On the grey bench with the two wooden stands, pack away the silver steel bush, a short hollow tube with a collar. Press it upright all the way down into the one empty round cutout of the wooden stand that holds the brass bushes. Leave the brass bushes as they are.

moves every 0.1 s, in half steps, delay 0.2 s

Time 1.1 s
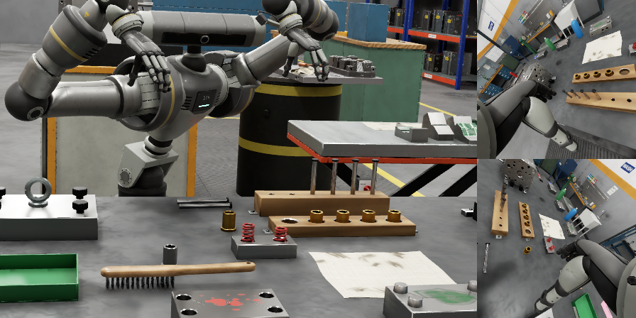C512 R455553674500600500583500445081t513490603i518589604m503590605r489590602l476588586e384568695 L542550737500600500417500555080t513510603i518411604m503410605r489410602l476412586e560521819

hold
R503506489t500503501i500497501m500496500r500496500l500497501
R507516473t500507501i500493501m500493500r500493500l500495503e503508497
R513528453t500510501i500490501m500490500r500490500l500493504e507514493
R518538435t500511500i500489500m500489500r500490500l500494503e507512493
R521544424t500511500i500490500m500489500r500489500l501494503
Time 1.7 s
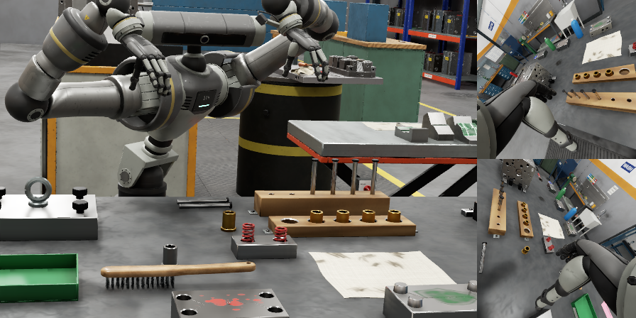C512 R456555670500600500583500445077t513494604i518583606m503585605r490585602l476584588e384568695 L542550737500600500417500555080t513510603i518411604m503410605r489410602l476412586e560522819

R522550417i500497500m500498500r500494500l500495502
R525552414t501527497i500486499m500492499r500496500l500494502
R526552413t500501500i500498500m500498500r500499500l500499500
R524552413t501512499i500493500m500494500r500499500l500499500
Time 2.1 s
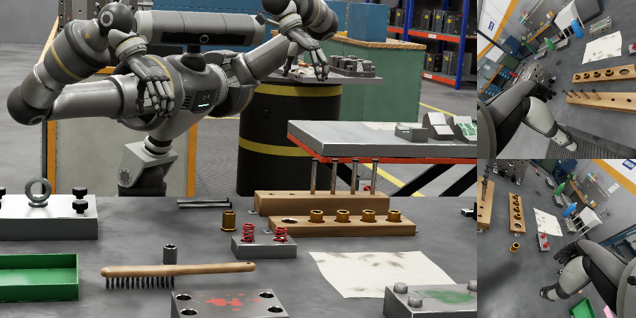C512 R461565653500600500583500445055t513507605i518574606m503575605r490573602l477576591e386570693 L542550737500600500417500555080t513510603i518411604m503410605r489410602l476412586e560521819

R524552413t500489500i500505500m500501500l499502499
R524552413t500492500m500501500l499502499
R525552414l499502499
R525552414l500503499
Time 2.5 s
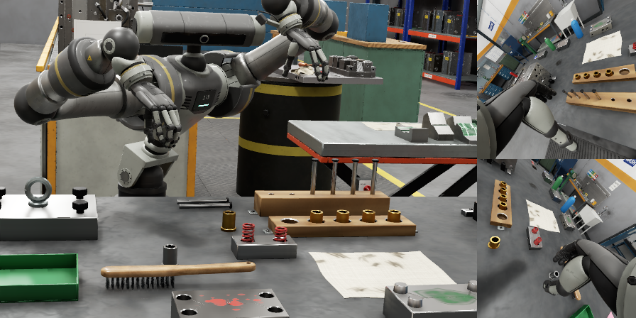C512 R466576634500600500583500445043t513514604i518569605m503571605r490573602l477572593e391569689 L542550737500600500417500555080t513510603i518411604m503410605r489410602l476412586e560521819

R525556417
R524562421
R521570427l499502499
R516574437e544494479
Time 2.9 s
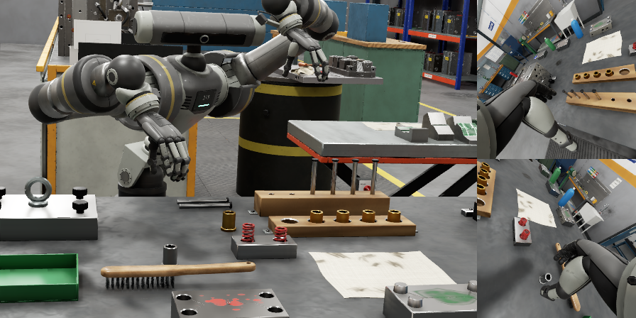C512 R472588616500600500583500445052t513507604i518571605m503572605r490573602l478572593e401567683 L542550737500600500417500555080t513510603i518411604m503410605r489410602l476412586e560521819

R513578448e540494483
R509568463l499503499e531496486
R506558480
R503542492
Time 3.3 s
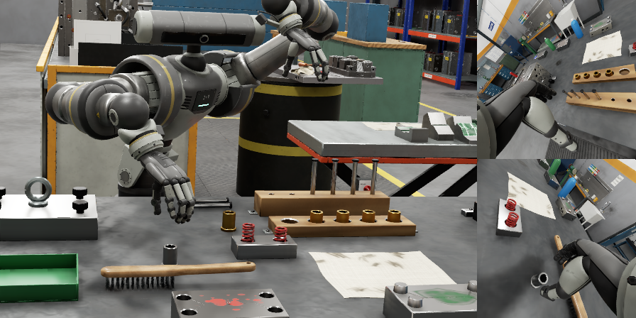C512 R475603604500600500584500445052t513507604i518571605m503572605r490572602l477571593e411566679 L542550737500600500417500555080t513510603i518411604m503410605r489410602l476412586e560521819

R499528499
R499514501
R501508501
hold
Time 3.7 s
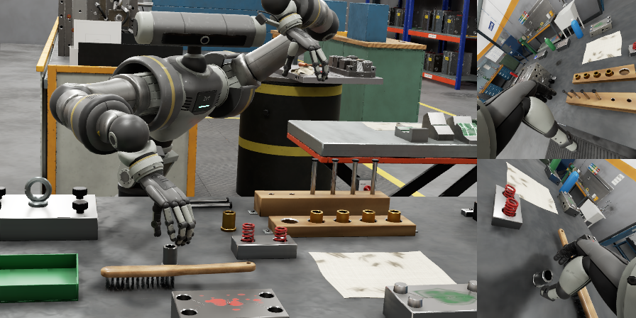C512 R475613601500600500583500445052t513507604i518571605m503572605r490572602l477571593e413566677 L542550737500600500417500555080t513510603i518411604m503410605r489410602l476412586e560522819

hold
hold
R499510499t500502500i500498500m500498500r500498500
R500522497t500505500i500495500m500495500r500495500l500500499
R500524497t500505500i500495500l500500499
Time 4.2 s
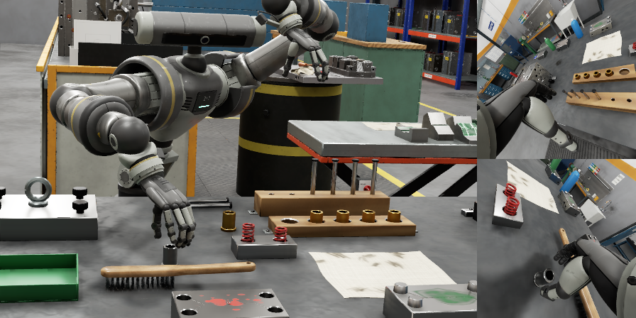C512 R476613601500600500583500445052t513507604i518571605m503572605r490572602l477571593e413567677 L542550737500600500417500555080t513510603i518411604m503410605r489410602l476412586e560522819

R500518500t500505500i500495500m500495500r500495500l499500499e503494500
R500516500t500504500i500495500m500495500r500495500l499502498
R500512500t500504500i500495500m500495500r500495500
Rt500504500i500495500m500495500r500495500l500506498
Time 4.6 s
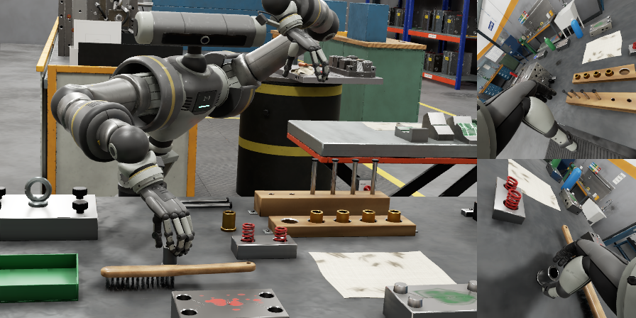C512 R475618601500600500583500445042t513512604i518566605m503567605r490568602l478568593e414567677 L542550737500600500417500555080t513510603i518411604m503410605r489410602l476412586e560522819

R501504499t500504500i500495500m500495500r500495500l500506499
Rt500504500i500495500m500495500r500495500l500504500
Rt500504500i500495500m500495500r500495500
Rt499504500i500495500m500495500r500495500
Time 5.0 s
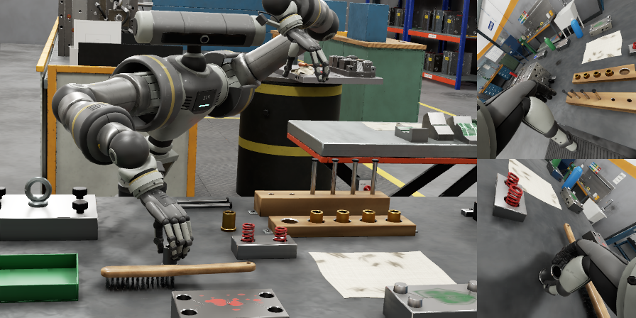C512 R476620600500600500583500445031t513516604i518560605m503561605r490561602l477574591e415567677 L542550737500600501417500555080t513510603i518411604m503410605r489410602l476412586e560521819

Rt499504500i500495500m500495500r500495500
Rt500499500i500499500m500495500r500495500
Rt500503499i500498499m500500499r500494500
Rt501511498i500495499m500499499
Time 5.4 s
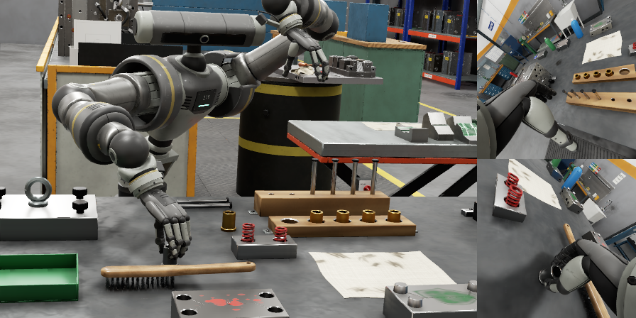C512 R476620600500600500583500445023t513520605i518555606m503555605r490555602l477575592e415567677 L542550737500600500417500555080t513510603i518411604m503410605r489410602l476412586e560521819

Rt501518496i500492498m500498499
R500496500t501516496m500496499
R500482503t501515496i499490497m500494498r500499500
R504464507t501515496i499489497m500493498
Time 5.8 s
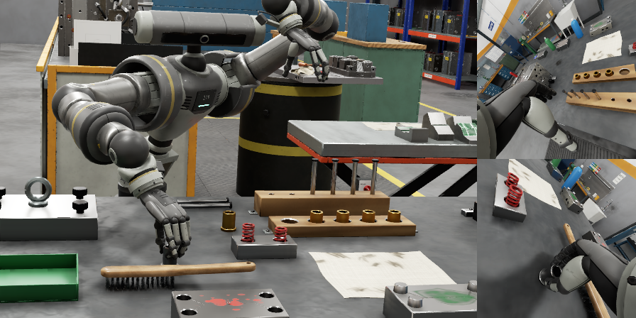C512 R476620600500600500583500445020t513522604i518554606m503555605r490550602l477575592e415567677 L542550737500600500417500555080t513510603i518411604m503410605r489410602l476412586e560521819

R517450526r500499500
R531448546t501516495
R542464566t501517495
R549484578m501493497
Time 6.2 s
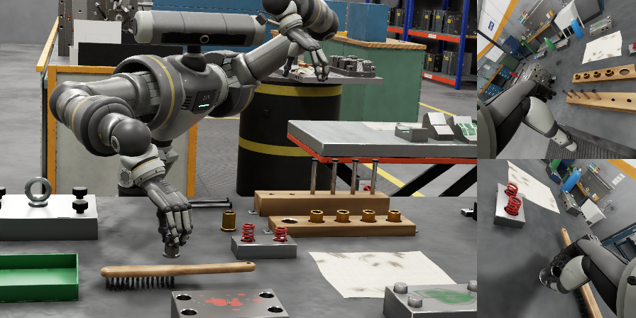C512 R477613603500600500583500445019t513522604i518554606m503555606r490549602l477575592e412565678 L542550737500600500417500555080t513510603i518411604m503410605r489410602l476412586e560521819

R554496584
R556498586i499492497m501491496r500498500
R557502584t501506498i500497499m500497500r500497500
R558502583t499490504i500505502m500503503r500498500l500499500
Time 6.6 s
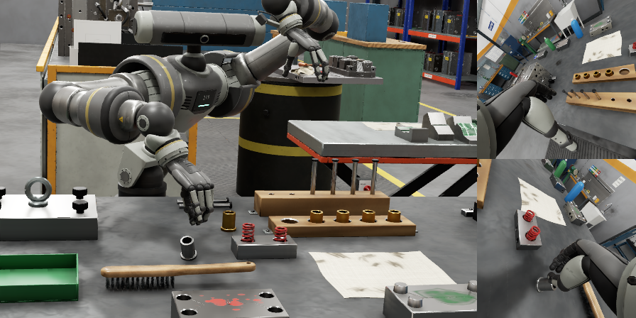C512 R487608619500600500583500445000t514535601i517545603m503550604r490548602l477575592e407566680 L542550737500600500417500555080t513510603i518411604m503410605r489410602l476412586e560521819

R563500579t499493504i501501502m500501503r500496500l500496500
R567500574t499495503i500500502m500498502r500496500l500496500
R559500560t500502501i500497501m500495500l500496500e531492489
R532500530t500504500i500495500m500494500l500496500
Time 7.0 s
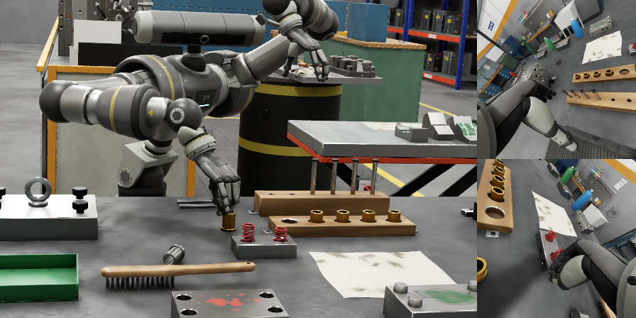C512 R500608637500600500583500445005t513531604i518548605m504549605r490546602l477573592e408565680 L542550737500600500417500555080t513510603i518411604m503410605r489410602l476412586e560521819

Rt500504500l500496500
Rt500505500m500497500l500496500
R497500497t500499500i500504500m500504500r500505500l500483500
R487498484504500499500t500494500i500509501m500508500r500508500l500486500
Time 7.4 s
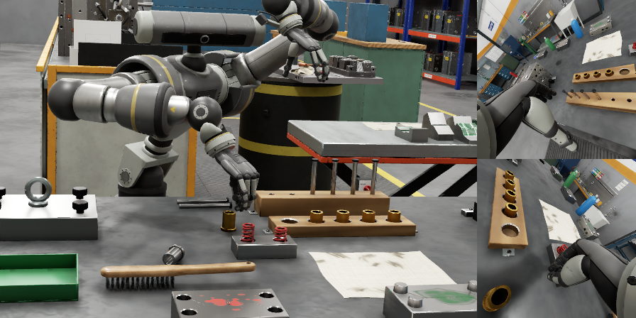C512 R508608645500600500583500445000t513533604i518544606m504543606r490542602l477568592e412564678 L542550737500600500417500555080t513510603i518411604m503410605r489410602l476412586e560521819

R472494466509498494500t500491500i500512501m500511500r500508499l500494499
R457490447513498490500t500489500i500511500m500512500r500509499l501505499
R446488433517498489500t500488500i500510499m500512500r500510500l500509500
R439490423521498488500t500488500i500510499m500511500r500511501l500510500
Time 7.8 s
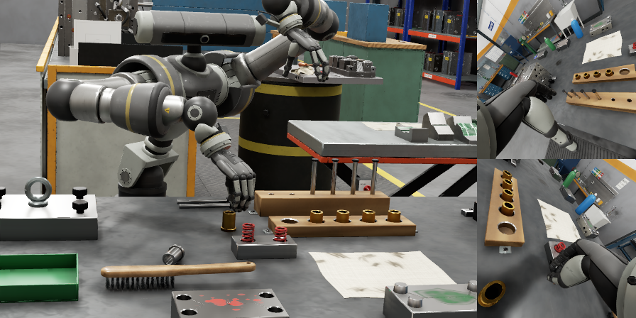C512 R505608641502600503584500445009t513529605i518551606m504550606r490549602l477554592e410564679 L542550737500600500417500555080t513510603i518411604m503410605r489410602l476412586e560521819

R436494420523498486500t500488500i500511500m500511500r500513501l500511500
R434500419521496485500t500488500i500511500m500511500r500513500l501509500
R436506420520496486500t500488500i500511500m500511500r500514500l500511499
R441512426520498489500i500508500m500508500
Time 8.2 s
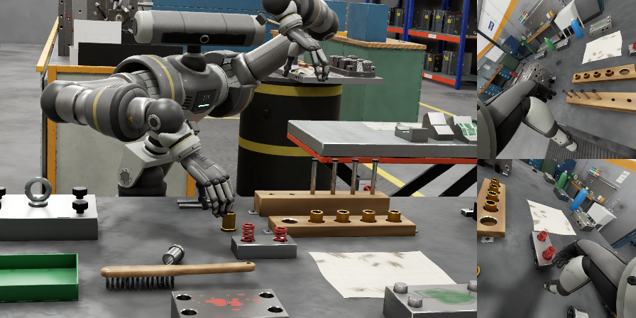C512 R492606626511598518584501446036t512515605i518564606m504564606r490562602l477566592e408565680 L542550737500600500417500555080t513510603i518411604m503410605r489410602l476412586e560521819

R448514433516498490500
R460518447510498493500
R469524463506500494500
R482524479
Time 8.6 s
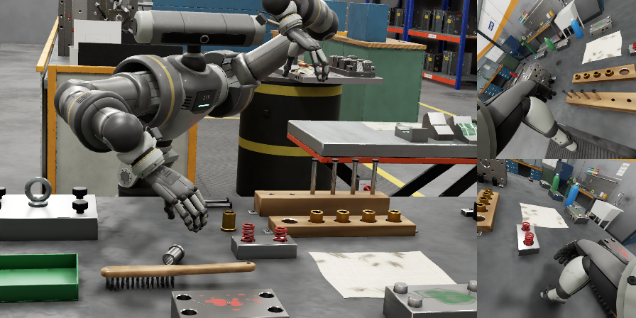C512 R480608610519593532586500449058t512504605i518575606m503575606r490575603l477576591e418564676 L542550737500600500417500555080t513510603i518411604m503410605r489410602l476412586e560521819

R490520490
R497512497
hold
hold
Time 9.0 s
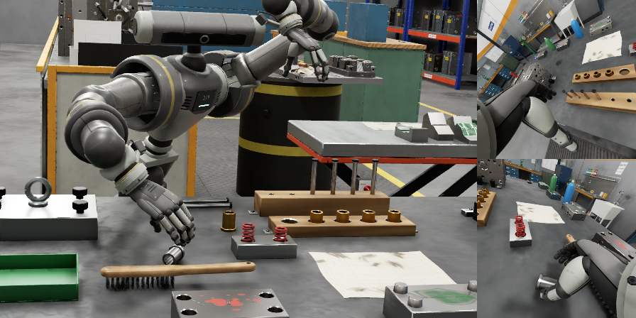C512 R476612605521591535586500449059t512503605i518575606m503575606r490576602l477577591e426567674 L542550737500600500417500555080t513510603i518411604m503410605r489410602l476412586e560521819

hold
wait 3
R500518500t500501500i500499500m500497500r500498500l500494501
R499536499t500504500i500497500m500495500r500496500l500492501
R500542497l500493501
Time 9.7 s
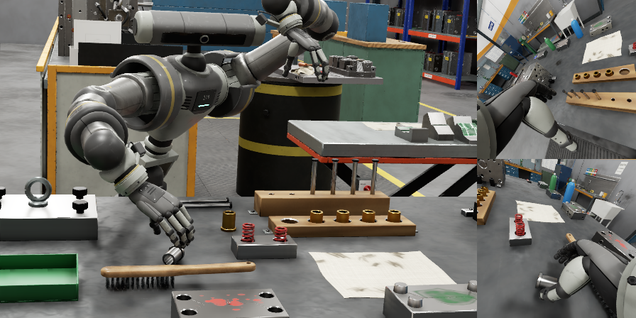C512 R476613605521591535586500449059t512503605i518575606m503575606r490576602l477577591e426567674 L542550737500600500417500555080t513510603i518411604m503410605r489410602l476412586e560521819

R501536499i500497500m500495500r500496500l500494500
R500526500t500503500i500497500m500495500r500495500l500495500
R499520501t500503500i500497500m500494500r500495500l500495500
R500512500t500503500i500496500m500494500r500495500l500495500
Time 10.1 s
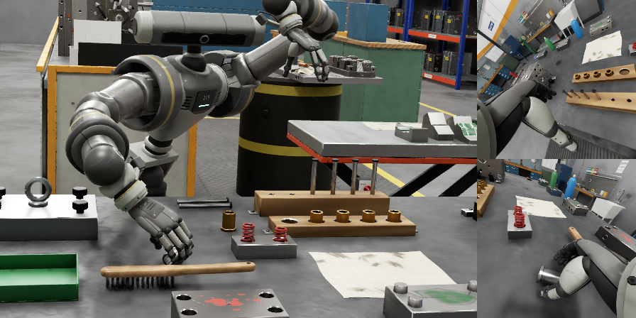C512 R476621605521591535586500449052t512507605i518572606m504570606r490572602l476568592e428571674 L542550737500600500417500555080t513510603i518411604m503410605r489410602l476412586e560521819

Rt500504500i500496500m500494500r500495500l500495500
Rt500504500i500496500m500494500r500495500l500495500
Rt500504500i500495500m500494500r499495500l501495500
Rt500505500i500494500m500494500r499495500l501495500
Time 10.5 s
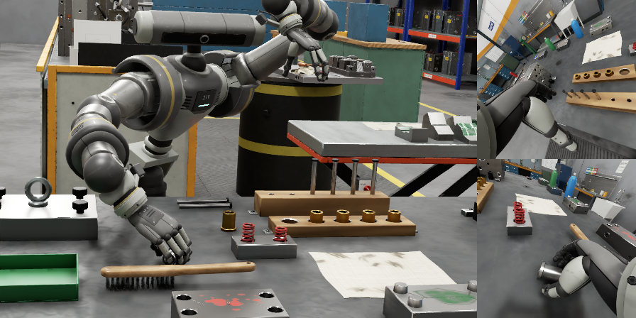C512 R476623605522591535586499449043t512510605i518568606m504563606r490566602l476561592e429572674 L542550737500600500417500555080t513510603i518411604m503410605r489410602l476412586e560521819

Rt500505500i500494500m500494500r499495500l500495500
Rt500505500i500493500m500494500r500494500l500495500
Rt500506500i500493500m500494500r500494500l500495500
Rt500501499i500493499m500499499r500494500l500495500
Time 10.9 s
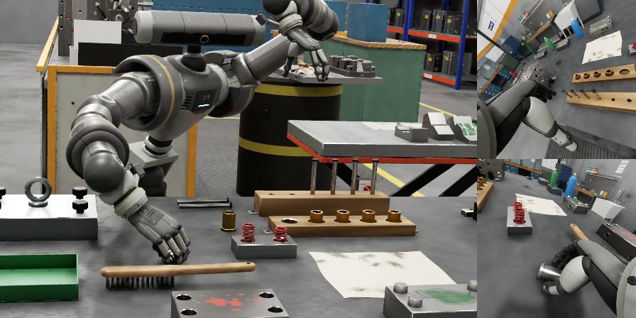C512 R476623605521591535586499449032t513515605i518562606m504557606r489562602l477556592e429572674 L542550737500600500417500555080t513510603i518411604m503410605r489410602l476412586e560521819

Ri500493500r500494500l500495500
Ri500494500r500494500l500495500
Rt500505499i500499499m500498499r500494500l501500500
Rt501515498i499496498m500496499l500501500
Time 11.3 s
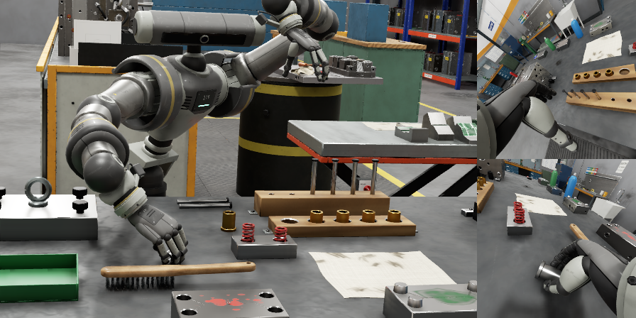C512 R476623605521591535586499449025t513516604i518553606m504554606r490555602l477549592e429572674 L542550737500600500417500555080t513510603i518411604m503410605r489410602l476412586e560521819

Rt502523495i499492496m500494498l500502500
R500500500t502523494i499489496m500493498r499500501
R501492501496500504500t502522494i500487496m500491497r499500501
R501482501489500508500t501518495i500488496r500499500l500499500
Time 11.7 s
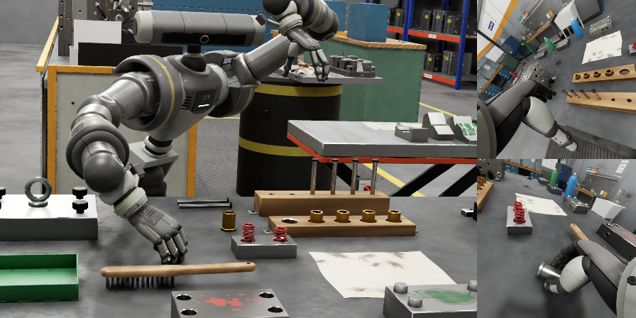C512 R476623605521591535586499449022t513519604i517553605m503553605r490549602l477549592e429572674 L542550737500600500417500555080t513510603i518411604m503410605r489410602l476412586e560521819

R500478503480500511500t501515497i500490497m501493498r500497499
R501480504474500514500t501515496
R503484506472500517500t501517496
R503486506470500518500t501519495i499489497m500493497
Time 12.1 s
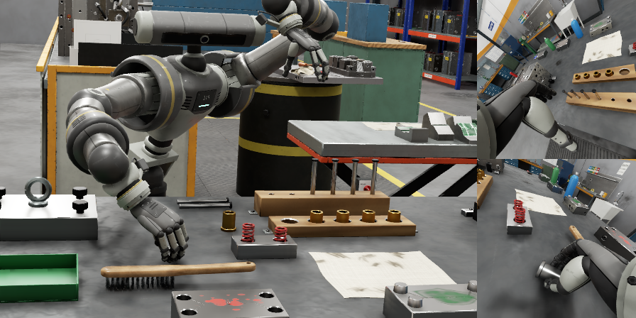C512 R475621605516595527586500449021t513519605i518553605m503553606r489548603l477548592e422568675 L542550737500600500417500555080t513510603i518411604m503410605r489410602l476412586e560521819

R503486506470500518500t501521494i499488496m500492497
R504486507470500518500t502522494i499487496
R504488507470500518500
R504488507470500518500m500491496
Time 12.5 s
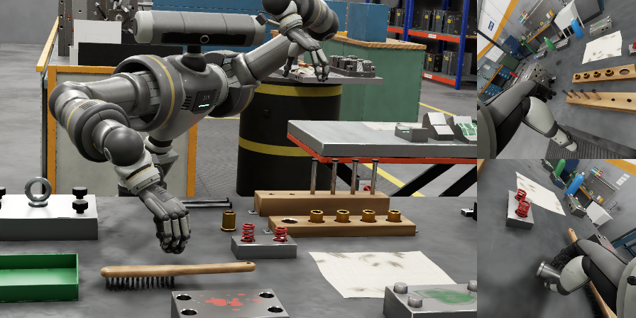C512 R476618605503600505586500449021t513519605i517553606m504553606r489546602l477548592e412566678 L542550737500600500417500555080t513510603i518411604m503410605r489410602l476412586e560521819

R504490507470500518500
R504490507470500518500
R504492510471500519500
R506494511471500519500
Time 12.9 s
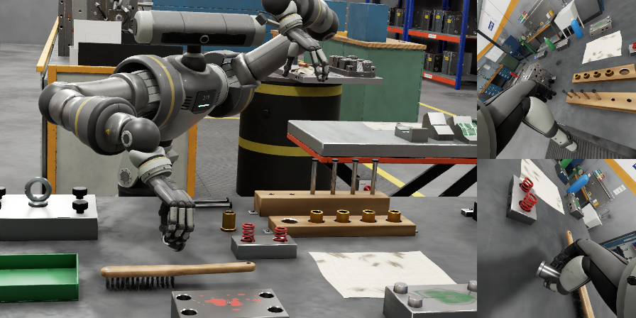C512 R476615606490598483586500449021t513520605i517553606m503553606r489546602l477548592e406567680 L542550737500600500417500555080t513510603i518411604m503410605r489410602l476412586e560521819

R506502511470500518500t500521493m501492497
R506508511470500518500
R506512509470498518500
R504514507470498518500
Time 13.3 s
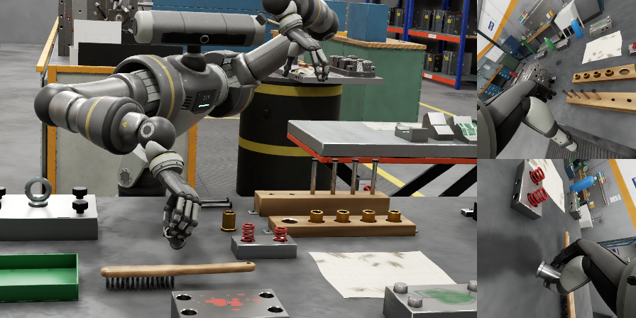C512 R477614608477590462586500448021t513519605i517553606m503552606r489546602l477548592e404568682 L542550737500600500417500555080t513510603i518411604m503410605r489410602l476412586e560521819

R503516506470500518500
R504514504470500518500
R503516503469500519500
R501516501470500518500
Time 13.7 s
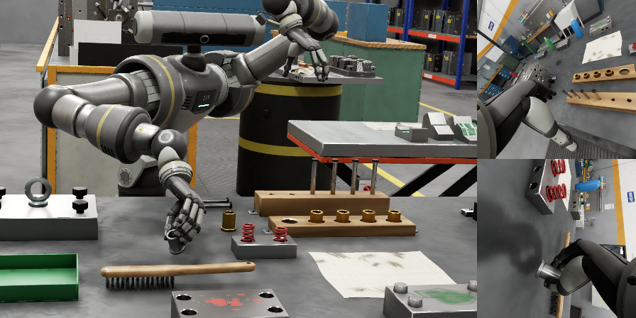C512 R478616609466575443586500449021t513520604i517553606m504553606r489546602l477548592e404569681 L542550737500600500417500555080t513510603i518411604m503410605r489410602l476412586e560521819

R500514503476500515500
R501514501480500511500
R501516501489500506500
R500516500
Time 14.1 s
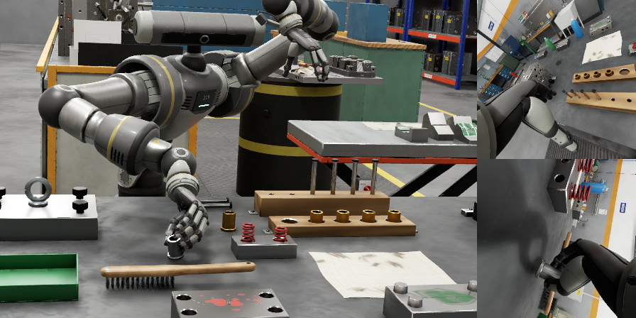C512 R478619609458557429586500449021t513520604i517553606m504553606r489546602l477548592e407568680 L542550737500600500417500555080t513510603i518411604m503410605r489410602l476412586e560521819

hold
hold
hold
hold
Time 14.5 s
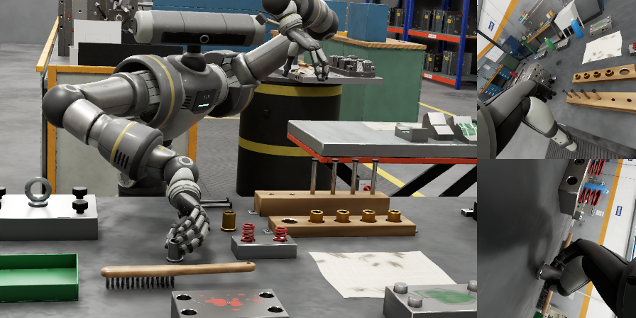C512 R478621609457551426586499449021t511519604i517553606m504553606r489546602l477548592e409568679 L542550737500600500417500555080t513510603i518411604m503410605r489410602l476412586e560521819

R496504499t502516496i500491497m500493497
R496502499t501506499i500497499m500498499
Rt500499500i500501500m500501500
Rr500501500l500501500
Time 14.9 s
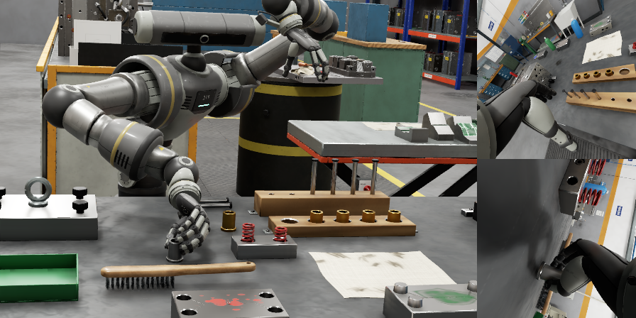C512 R478621609457551426586499449021t511519604i517553606m504553606r489546602l477548592e409568679 L542550737500600500417500555080t513510603i518411604m503410605r489410602l476412586e560521819

Ri500501500m500501500r500502500l500502500
R500498500t500500499i500501500m500501500
R504486504t500498500i500503500m500503500r500504500l500504500
R507474510501500499500t500495500i500508500m500508500r500509500l500507500
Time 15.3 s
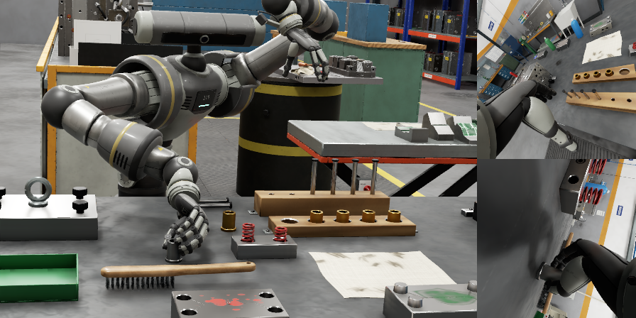C512 R478621609456552426586500449025t511517604i517554606m504554606r489547602l477549592e408568679 L542550737500600500417500555080t513510603i518411604m503410605r489410602l476412586e560521819

R506474509511500494500t501493500i500510499m500510499r500515500l500512500
R501482504524500488500t501492500i500511499m500511499r500518500l500518500
R500486500528500483500t501492501i500510500m500511500r500515500l499517500
R500488500530500482500t501495500r500510500l501512499
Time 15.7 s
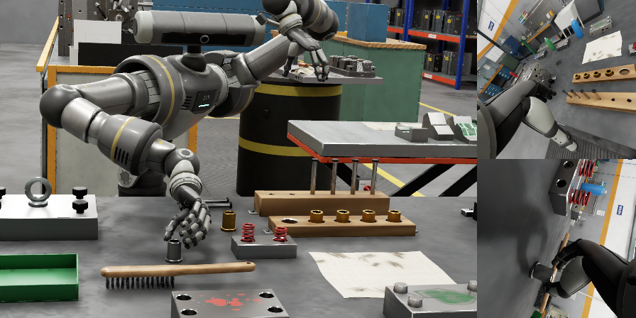C512 R479618611457553427586500449033t511514604i517560606m503559606r489554602l477554592e407568680 L542550737500600500417500555080t513510603i518411604m503410605r489410602l476412586e560521819

R500488500530500482500t501499500m500504500l501505499
R500486500530500482500
R499486499530500482500t500501500
R499488496530500482500
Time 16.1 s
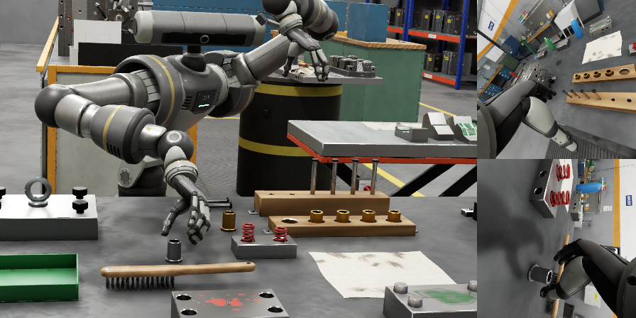C512 R479615611465572441586500449053t512506605i517571606m503571605r489571602l476573592e404568681 L542550737500600500417500555080t513510603i518411604m503410605r489410602l476412586e560521819

R496488493530500482500
R494490491530500482500
R493492490530500482500
R494494489530500482500
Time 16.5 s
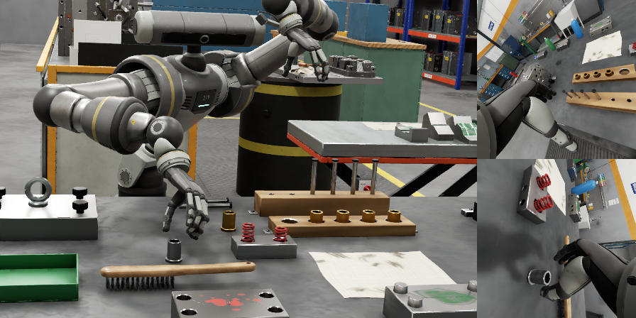C512 R479613611477589461586500449052t513507604i517571606m503572605r489572602l477574591e403568682 L542550737500600500417500555080t513510603i518411604m503410605r489410602l476412586e560521819

R494500489530500482500
R493504490530500482500
R494510491528500483500
R497510494526500486500
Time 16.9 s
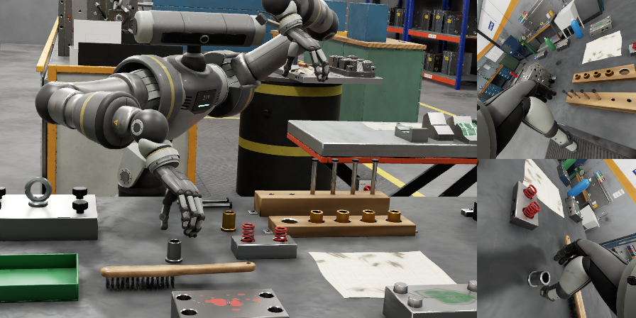C512 R478612610488597480586500449052t513507604i517571606m503572605r489572602l477574591e405566681 L542550737500600500417500555080t513510603i518411604m503410605r489410602l476412586e560521819

R499506499516500490500
R500502500
hold
hold
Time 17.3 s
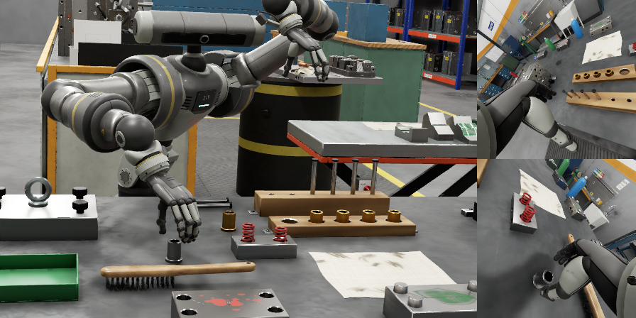C512 R477614609500600500586500449052t513507604i517571606m503572605r489572602l477574591e408565680 L542550737500600500417500555080t513510603i518411604m503410605r489410602l476412586e560521819

hold
R497512500t500504500i501498500m500497500r501496500l500495500
R494522500t500505500i501496500m500495500r501495500l500494500
R496524499t500505500r500495500l500494500
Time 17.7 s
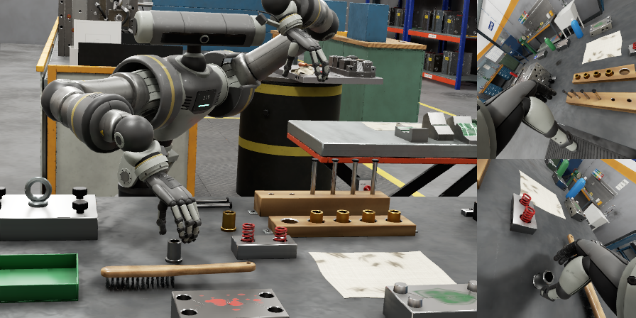C512 R477614609500600500586500449052t513507604i517571606m503572605r489572602l477574591e408565680 L542550737500600500417500555080t513510603i518411604m503410605r489410602l476412586e560521819

R499518499t500505500i500496500m500495500r500495500l500494500
R500514500t500504500i500495500m500495500r500495500l500494500e501506499
R500514500t500504500i500495500m500495500r500495500l500494500e503512500
R500510500t500504500i500494500m500495500r500495500l500495500e501506499
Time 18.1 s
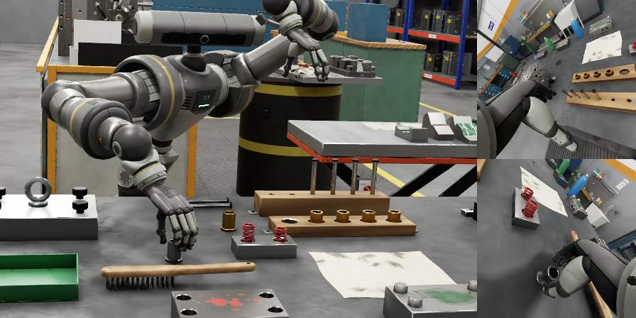C512 R477618608500600500586500449041t513513604i518567606m503566605r490566602l477565592e408565680 L542550737500600500417500555080t513510603i518411604m503410605r489410602l476412586e560521819

Rt500504500i500494500m500495500r500495500l500495500
Rt500504500i500493500m500495500r500495500l500495500
Rt500504500i500493500m500495500r500495500l500495500
Rt500504500i500493499m500495500r500495500l500495500
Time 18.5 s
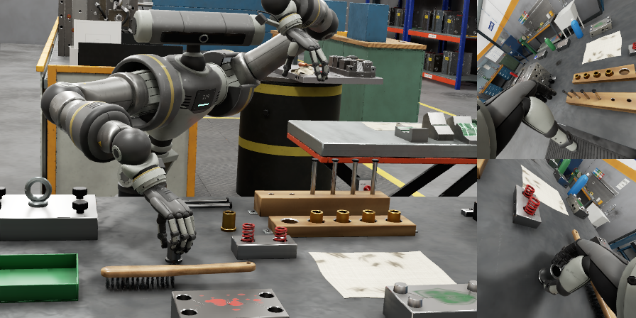C512 R477620608500600500586500449029t513518604i518559606m504559605r490559602l477558592e408567680 L542550737500600500417500555080t513510603i518411604m503410605r489410602l476412586e560521819

Rt500502500i500497499m500495500r500495500l500495500
Rt500499500i500499499m500495500r500495500l500495500
Rm500497500r500495500l500495500
Rt500509498i499495499m500500499r500496500l500499500
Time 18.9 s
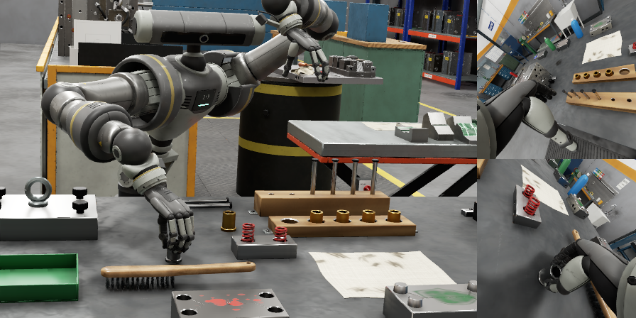C512 R477620608500600500586500449023t513519605i518555606m504554605r490554602l477553592e408567680 L542550737500600500417500555080t513510603i518411604m503410605r489410602l476412586e560521819

Rt501516497i499493499m500499499
R500496500
R501480501i500492498m500497499
R507462507i500490497
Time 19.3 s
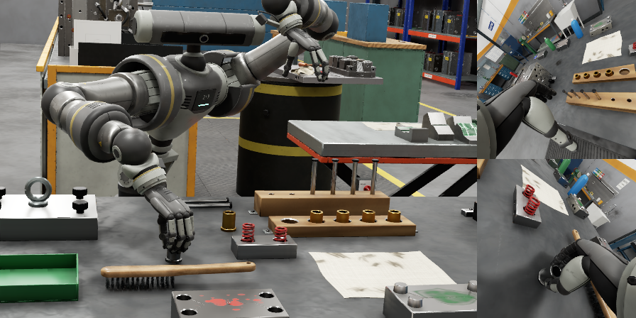C512 R477620608500600500586500449021t512521604i518555606m503554605r490549602l477550592e408567679 L542550737500600500417500555080t513510603i518411604m503410605r489410602l476412586e560521819

R521450527t501511497
R535450547t501512497
R549466564t502514496i499489496m500496498
R559484577t502516495i499488496
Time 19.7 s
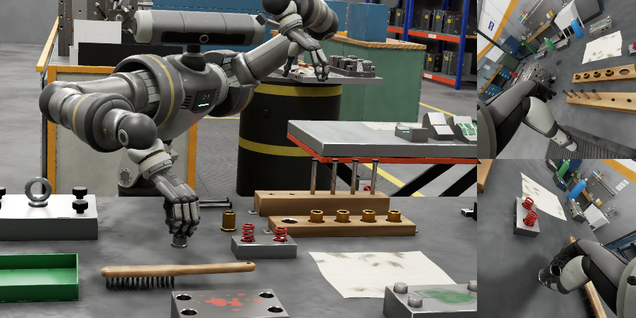C512 R479613611500600500586500449020t512522605i518555606m503554605r490549602l477550592e407566680 L542550737500600500417500555080t513510603i518411604m503410605r489410602l476412586e560521819

R563496581t503517495
R564500583
R568500579
R571498576
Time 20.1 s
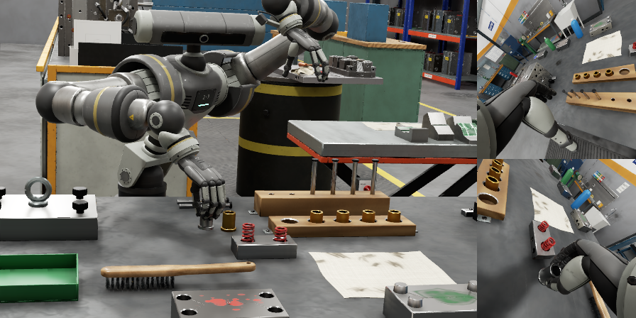C512 R492608629500600500586500449019t512522604i518555605m503553605r490549602l477550592e405566681 L542550737500600500417500555080t513510603i518411604m503410605r489410602l476412586e560521819

R576500572
R580500567e553478482
R584500563
R586500559
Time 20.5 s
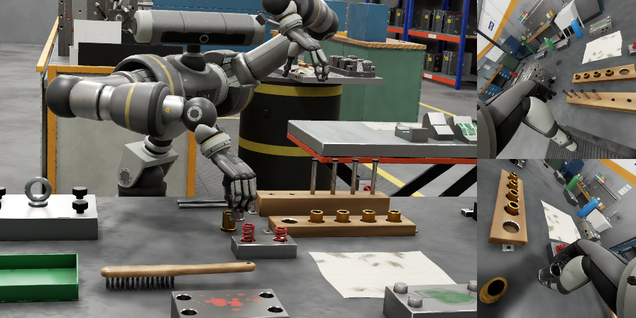C512 R508608645500600500586500449019t512522604i518555606m503553605r490549602l477550592e411562679 L542550737500600500417500555080t513510603i518411604m503410605r489410602l476412586e560521819

R581498555
R574500550
R562504540
R546508530e544496496
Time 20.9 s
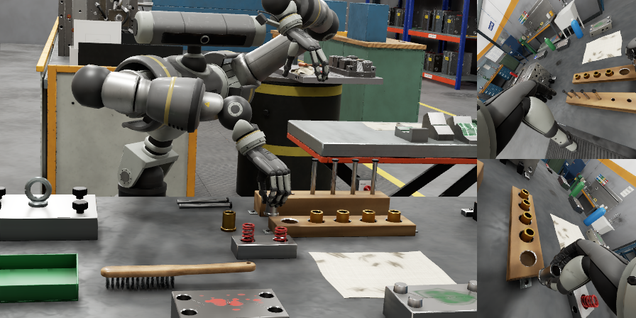C512 R524608656500600500586500449019t512522604i518555606m503553605r490549602l477550592e425556675 L542550737500600500417500555080t513510603i518411604m503410605r489410602l476412586e560521819

R527510519e528502498
R511510509
R504506501
hold
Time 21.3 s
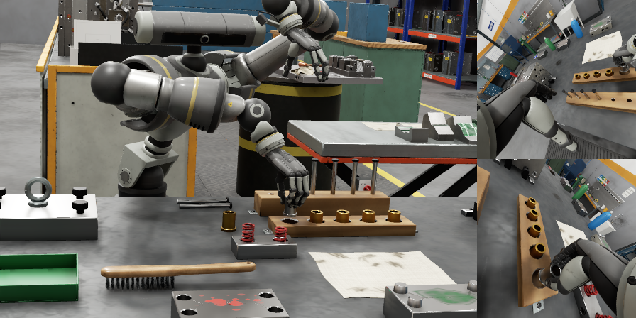C512 R535610664500600500586500449019t512522604i518555606m503553605r490549602l477550592e436553675 L542550737500600500417500555080t513510603i518411604m503410605r489410602l476412586e560521819

R500500500
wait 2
R497506500t503519494i499486495
R496514501
R496518501
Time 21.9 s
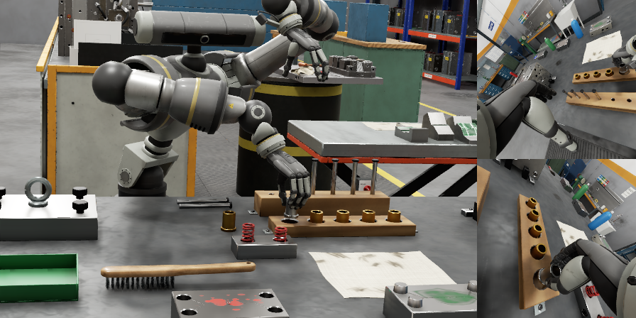C512 R535611664500600500586500449019t512522604i518555606m503553605r490549602l477550592e437553675 L542550737500600500417500555080t513510603i518411604m503410605r489410602l476412586e560521819

R499516501
R500514500
R500516500
hold
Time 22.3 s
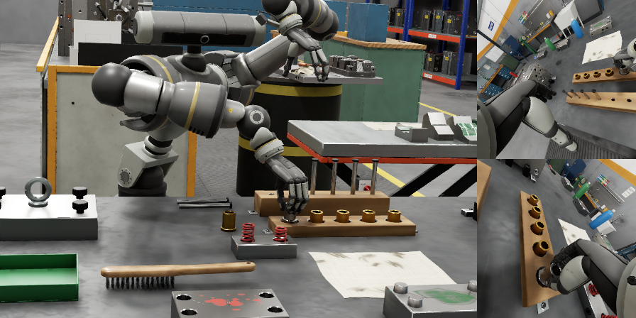C512 R535614664500600500586500449019t513522604i518555605m503553605r490549602l477550592e436554674 L542550737500600500417500555080t513510603i518411604m503410605r489410602l476412586e560521819

hold
hold
hold
R500504500t501510498i499492498m500498500
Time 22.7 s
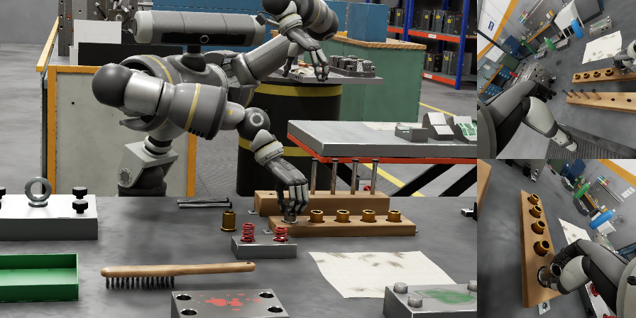C512 R535615664501600500586499449019t512522604i518555605m503553604r490549602l477550592e437554674 L542550737500600500417500555080t513510603i518411604m503410605r489410602l476412586e560522819

R500500500t501500500i500499500m500499500
R500494500t500499500i500501500m500501500r500501500l500501500
R499488501
R499478501t500500499i500501500m500501500r500502500l500502500
R500472500t500499500m500501500r500502500l500502500
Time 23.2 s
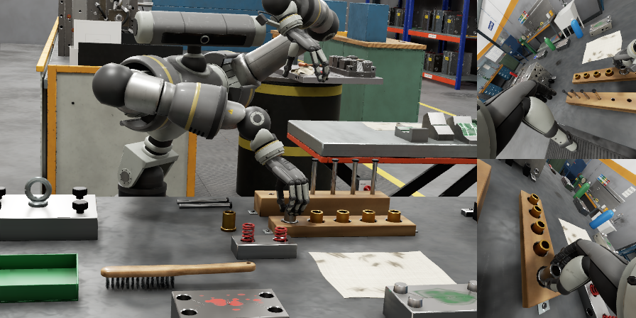C512 R535615664500600500586500449022t512520605i519556606m503554605r490549602l477551592e437554674 L542550737500600500417500555080t513510603i518411604m503410605r489410602l476412586e560522819

R500476500t500495500i500505500m500505500r500506500l500506500
R500482500t500492500i500508499m500509500r500510500l499512500
R500490500i499508499m500510500r500511500l500512500
Rt500496500i499505500r500511500l501510500
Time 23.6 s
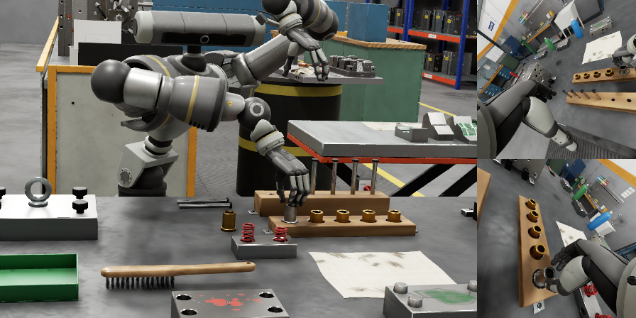C512 R535609664500600500586500449028t512518604i519559606m503557605r490553602l476555592e436553675 L542550737500600500417500555080t513510603i518411604m503410605r489410602l476412586e560521819

hold
hold
Rt500497500i500494500m501493500r500493500l500493500
Rt498484500i501490501m500490502r499487500l499482500
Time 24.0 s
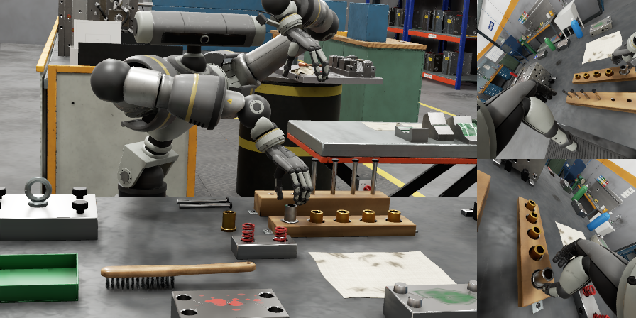C512 R535608664500600500586500449041t512513604i518566605m503566605r490565602l477567592e436552675 L542550737500600500417500555080t513510603i518411604m503410605r489410602l476412586e560521819

Rt496476498i500479494m501481492r500480494l501481498
Rt496473495i500479493m501481491r501481492l504482496
Rt497477492i499480492m501482490r502482490l506484493
Ri498483489m500484487r502484488l506485492
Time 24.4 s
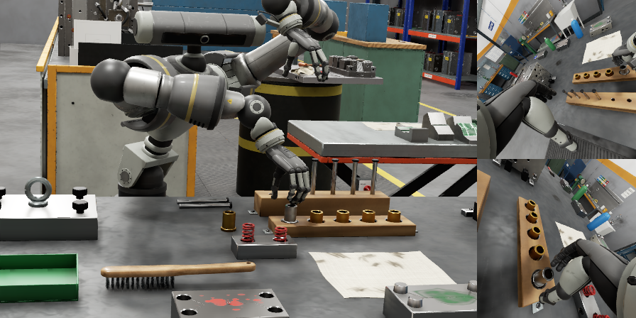C512 R535608664500600500586500449043t510495604i518550603m504550602r489549599l477549591e436552675 L542550737500600500417500555080t513510603i518411604m503410605r489410602l476412586e560521819

Ri498488490m500486486r502485487l506486490
Ri499493492m500488486r502487486l504491491
Ri500496493m501493488r501492488l503494493
Ri500497494m501497491r501496491l502497494
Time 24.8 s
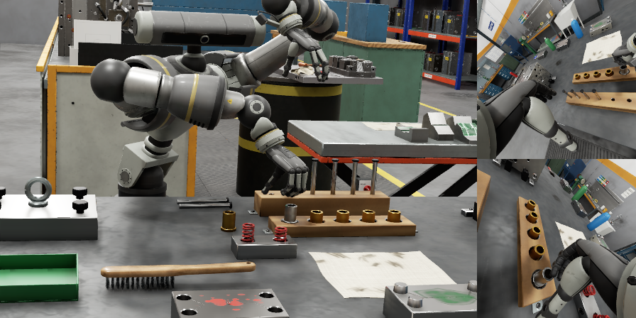C512 R535608664500600500586500449041t507477597i516530591m504530586r492528585l483531581e436552675 L542550737500600500417500555080t513510603i518411604m503410605r489410602l476412586e560521819

Ri500498494m500500493r500499492l502499494
Ri500499494m500501494r500500493l502500495
R499502501i500499494m500502494r500501494l502500494
R494516506i500499494m500502494r500502494l502500494
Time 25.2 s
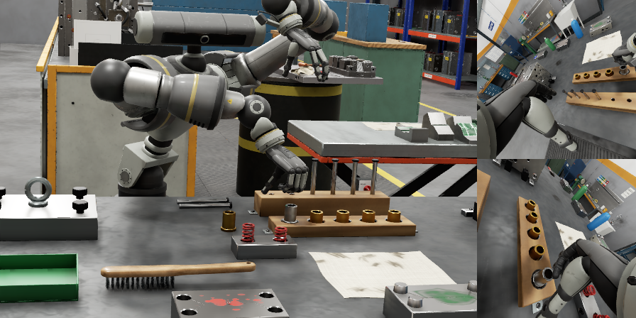C512 R535608664500600500586500449037t507476597i516526584m505526575r493523574l484526573e436552675 L542550737500600500417500555080t513510603i518411604m503410605r489410602l476412586e560521819

R490530510i500500494m500502495r500502494l502500494
R489536511i500500494r499502494l501500494
R490536510i500501494l501501494
R491534506i500501494l501501494
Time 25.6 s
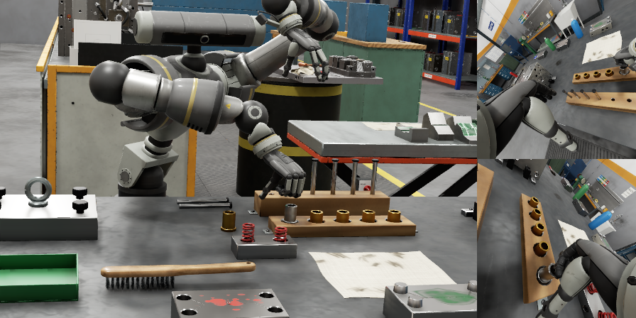C512 R533612665500600500586500449038t507477597i516525575m505528566r493525564l484526565e435553675 L542550737500600500417500555080t513510603i518411604m503410605r489410602l476412586e560522819

R496530501l501501495e500516497
R499530501r500500501l501501496
R499538501i500500499m500501503
R499542501m500502504
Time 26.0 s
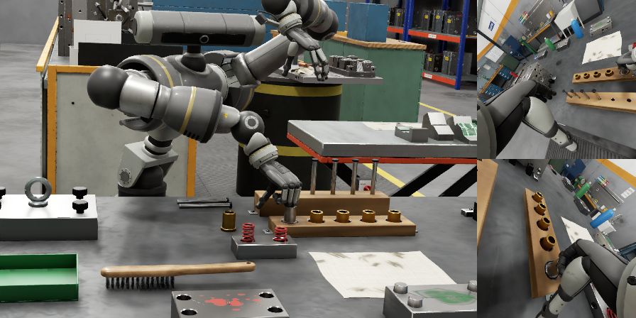C512 R532617666501600499586499449038t507477597i516526568m505528564r492526560l484527560e434556674 L542550737500600500417500555080t513510603i518411604m503410605r489410602l476412586e560521819

R499544501m500502506
R497546503m499503508
R497554503i501501501m499504510
R497556503i501501502m499505512
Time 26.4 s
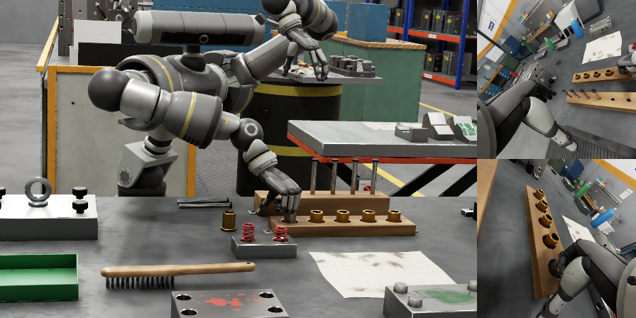C512 R532621666503600498586497449038t507477597i516526567m505528563r493526561l484527557e435557674 L542550737500600500417500555080t513510603i518411604m503410605r489410602l476412586e560522819

Ri501502504m499506515
R494556503i500503506
Ri499503507
R494552503i499504508m500507515
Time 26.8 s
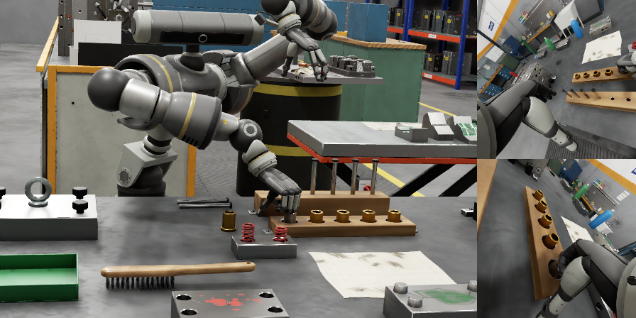C512 R533621666504600497586495449037t507477597i517526566m504527563r493526561l484527557e435557674 L542550738500600500417500555080t513510603i518411604m503410605r489410602l476412586e560522819

R494534503i499505509m501507515
R496512501m501507515
R499486501i501505507m501508515
R500464500i502503503m500507512
R501450499i502499496m500504504
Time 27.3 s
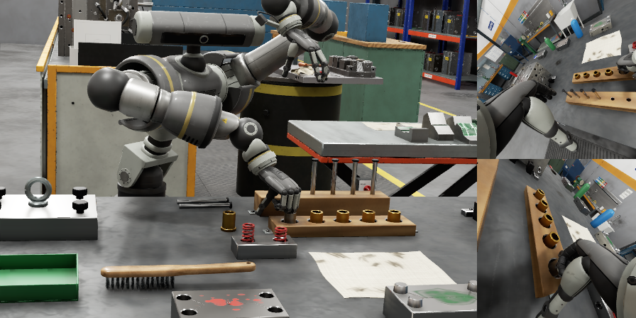C512 R532620666502600499586498449039t507477597i515528571m505528567r493526561l484527557e435557674 L542551737500600500417500555080t513510603i518411604m503410605r489410602l476412586e561522819

R500448500i500496494m500497492e493488504
R499470501i500496495m500495489
Ri499498497m499496491
R501506499
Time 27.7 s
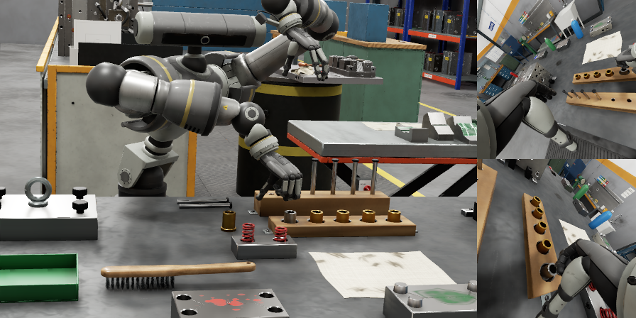C512 R532611666501600500586499449042t507477597i517529571m506533575r493526561l484527557e433554675 L542549737500600500417500555080t513510603i518411604m503410605r489410602l476412586e560521819

hold
Rm500499499
hold
R501506499
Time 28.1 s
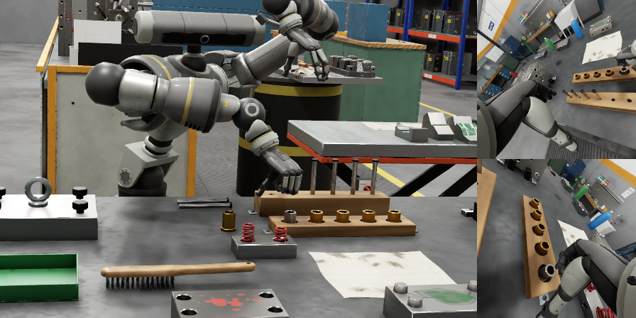C512 R532610666500600500586500449039t507477597i516527568m505529566r493526561l484527557e433554675 L542550737500600500417500555080t513510603i518411604m503410605r489410602l476412586e560521819

hold
hold
hold
R499484501t505525508i501518528m499520530r498519531l499507522
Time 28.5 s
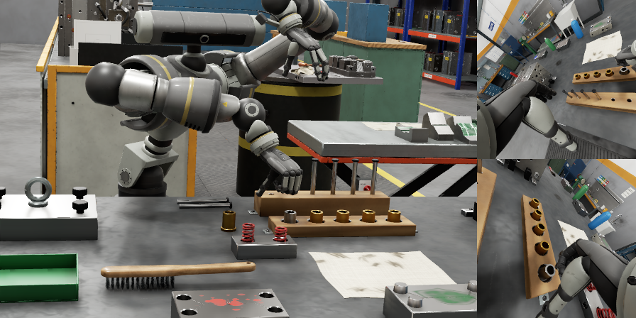C512 R532610666500600500586500449039t507477597i516527568m505528566r493526561l484527557e433554675 L542550737500600500417500555080t513510603i518411604m503410605r489410602l476412586e560521819

R496466504t505526508i502543537m499543539r496545541l495531536
R490454507i501540531m499541532r496547533l491546530
R482454510i500530510m499528511r499533512l493540512
R476458512i500514501m500513502r500514501l499520499
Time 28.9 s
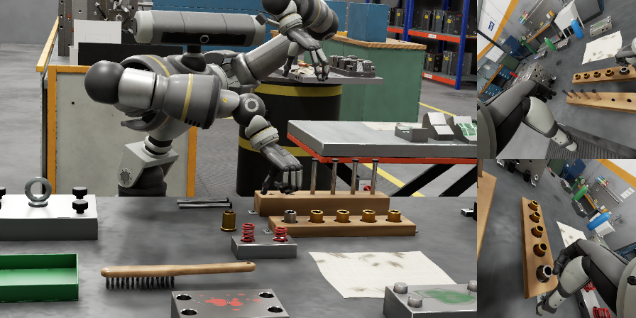C512 R531607667501600500586499449037t511494603i517542595m504544593r491541590l482534580e432553675 L542550737500600500417500555080t513510603i518411604m503410605r489410602l476412586e560521819

R473462515i500508500m500507501l501509498
R473466515
R476474515
R486486508
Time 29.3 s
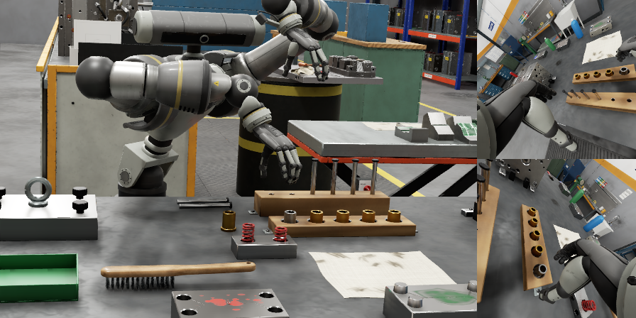C512 R527597669501600500586499449059t512503605i518574605m503574605r489575602l477574592e427551676 L542550737500600500417500555080t513510603i518411604m503410605r489410602l476412586e560521819

Rl500501500
R501502501
hold
hold
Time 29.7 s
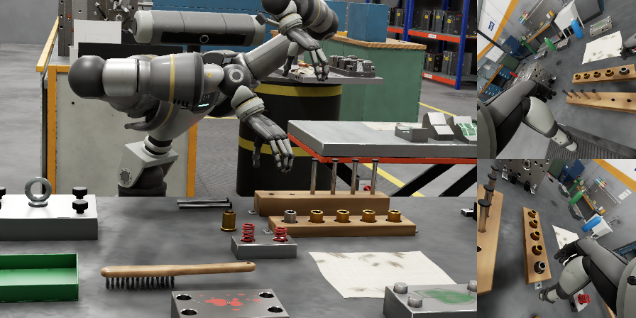C512 R523593671501600500586499449060t512503605i518575606m503576605r489575602l477577591e423551677 L542550737500600500417500555080t513510603i518411604m503410605r489410602l476412586e560521819

hold
hold
hold
hold
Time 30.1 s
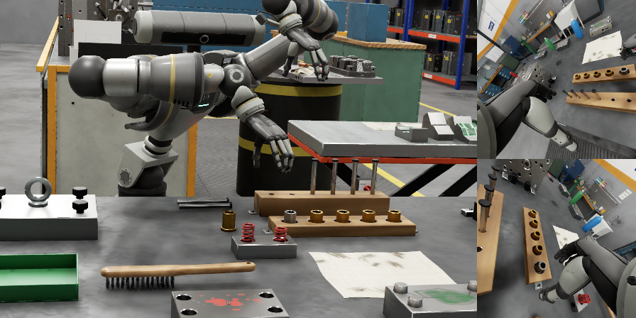C512 R523593672500600500586500449060t512503605i518575606m503576605r489576602l477577591e424551677 L542550737500600500417500555080t513510603i518411604m503410605r489410602l476412586e560521819

hold
hold
hold
hold
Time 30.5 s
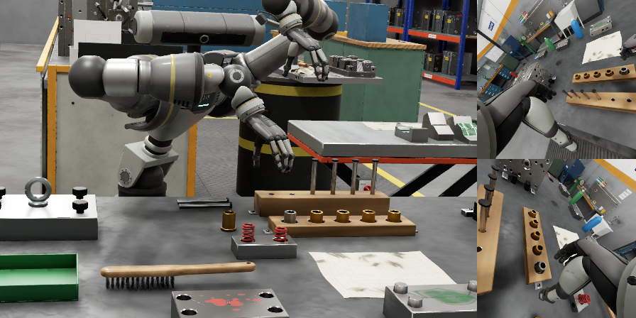C512 R523593672500600500586500449060t512503605i518575606m503576605r489576602l477577591e424551677 L542550737500600500417500555080t513510603i518411604m503410605r489410602l476412586e560521819

done
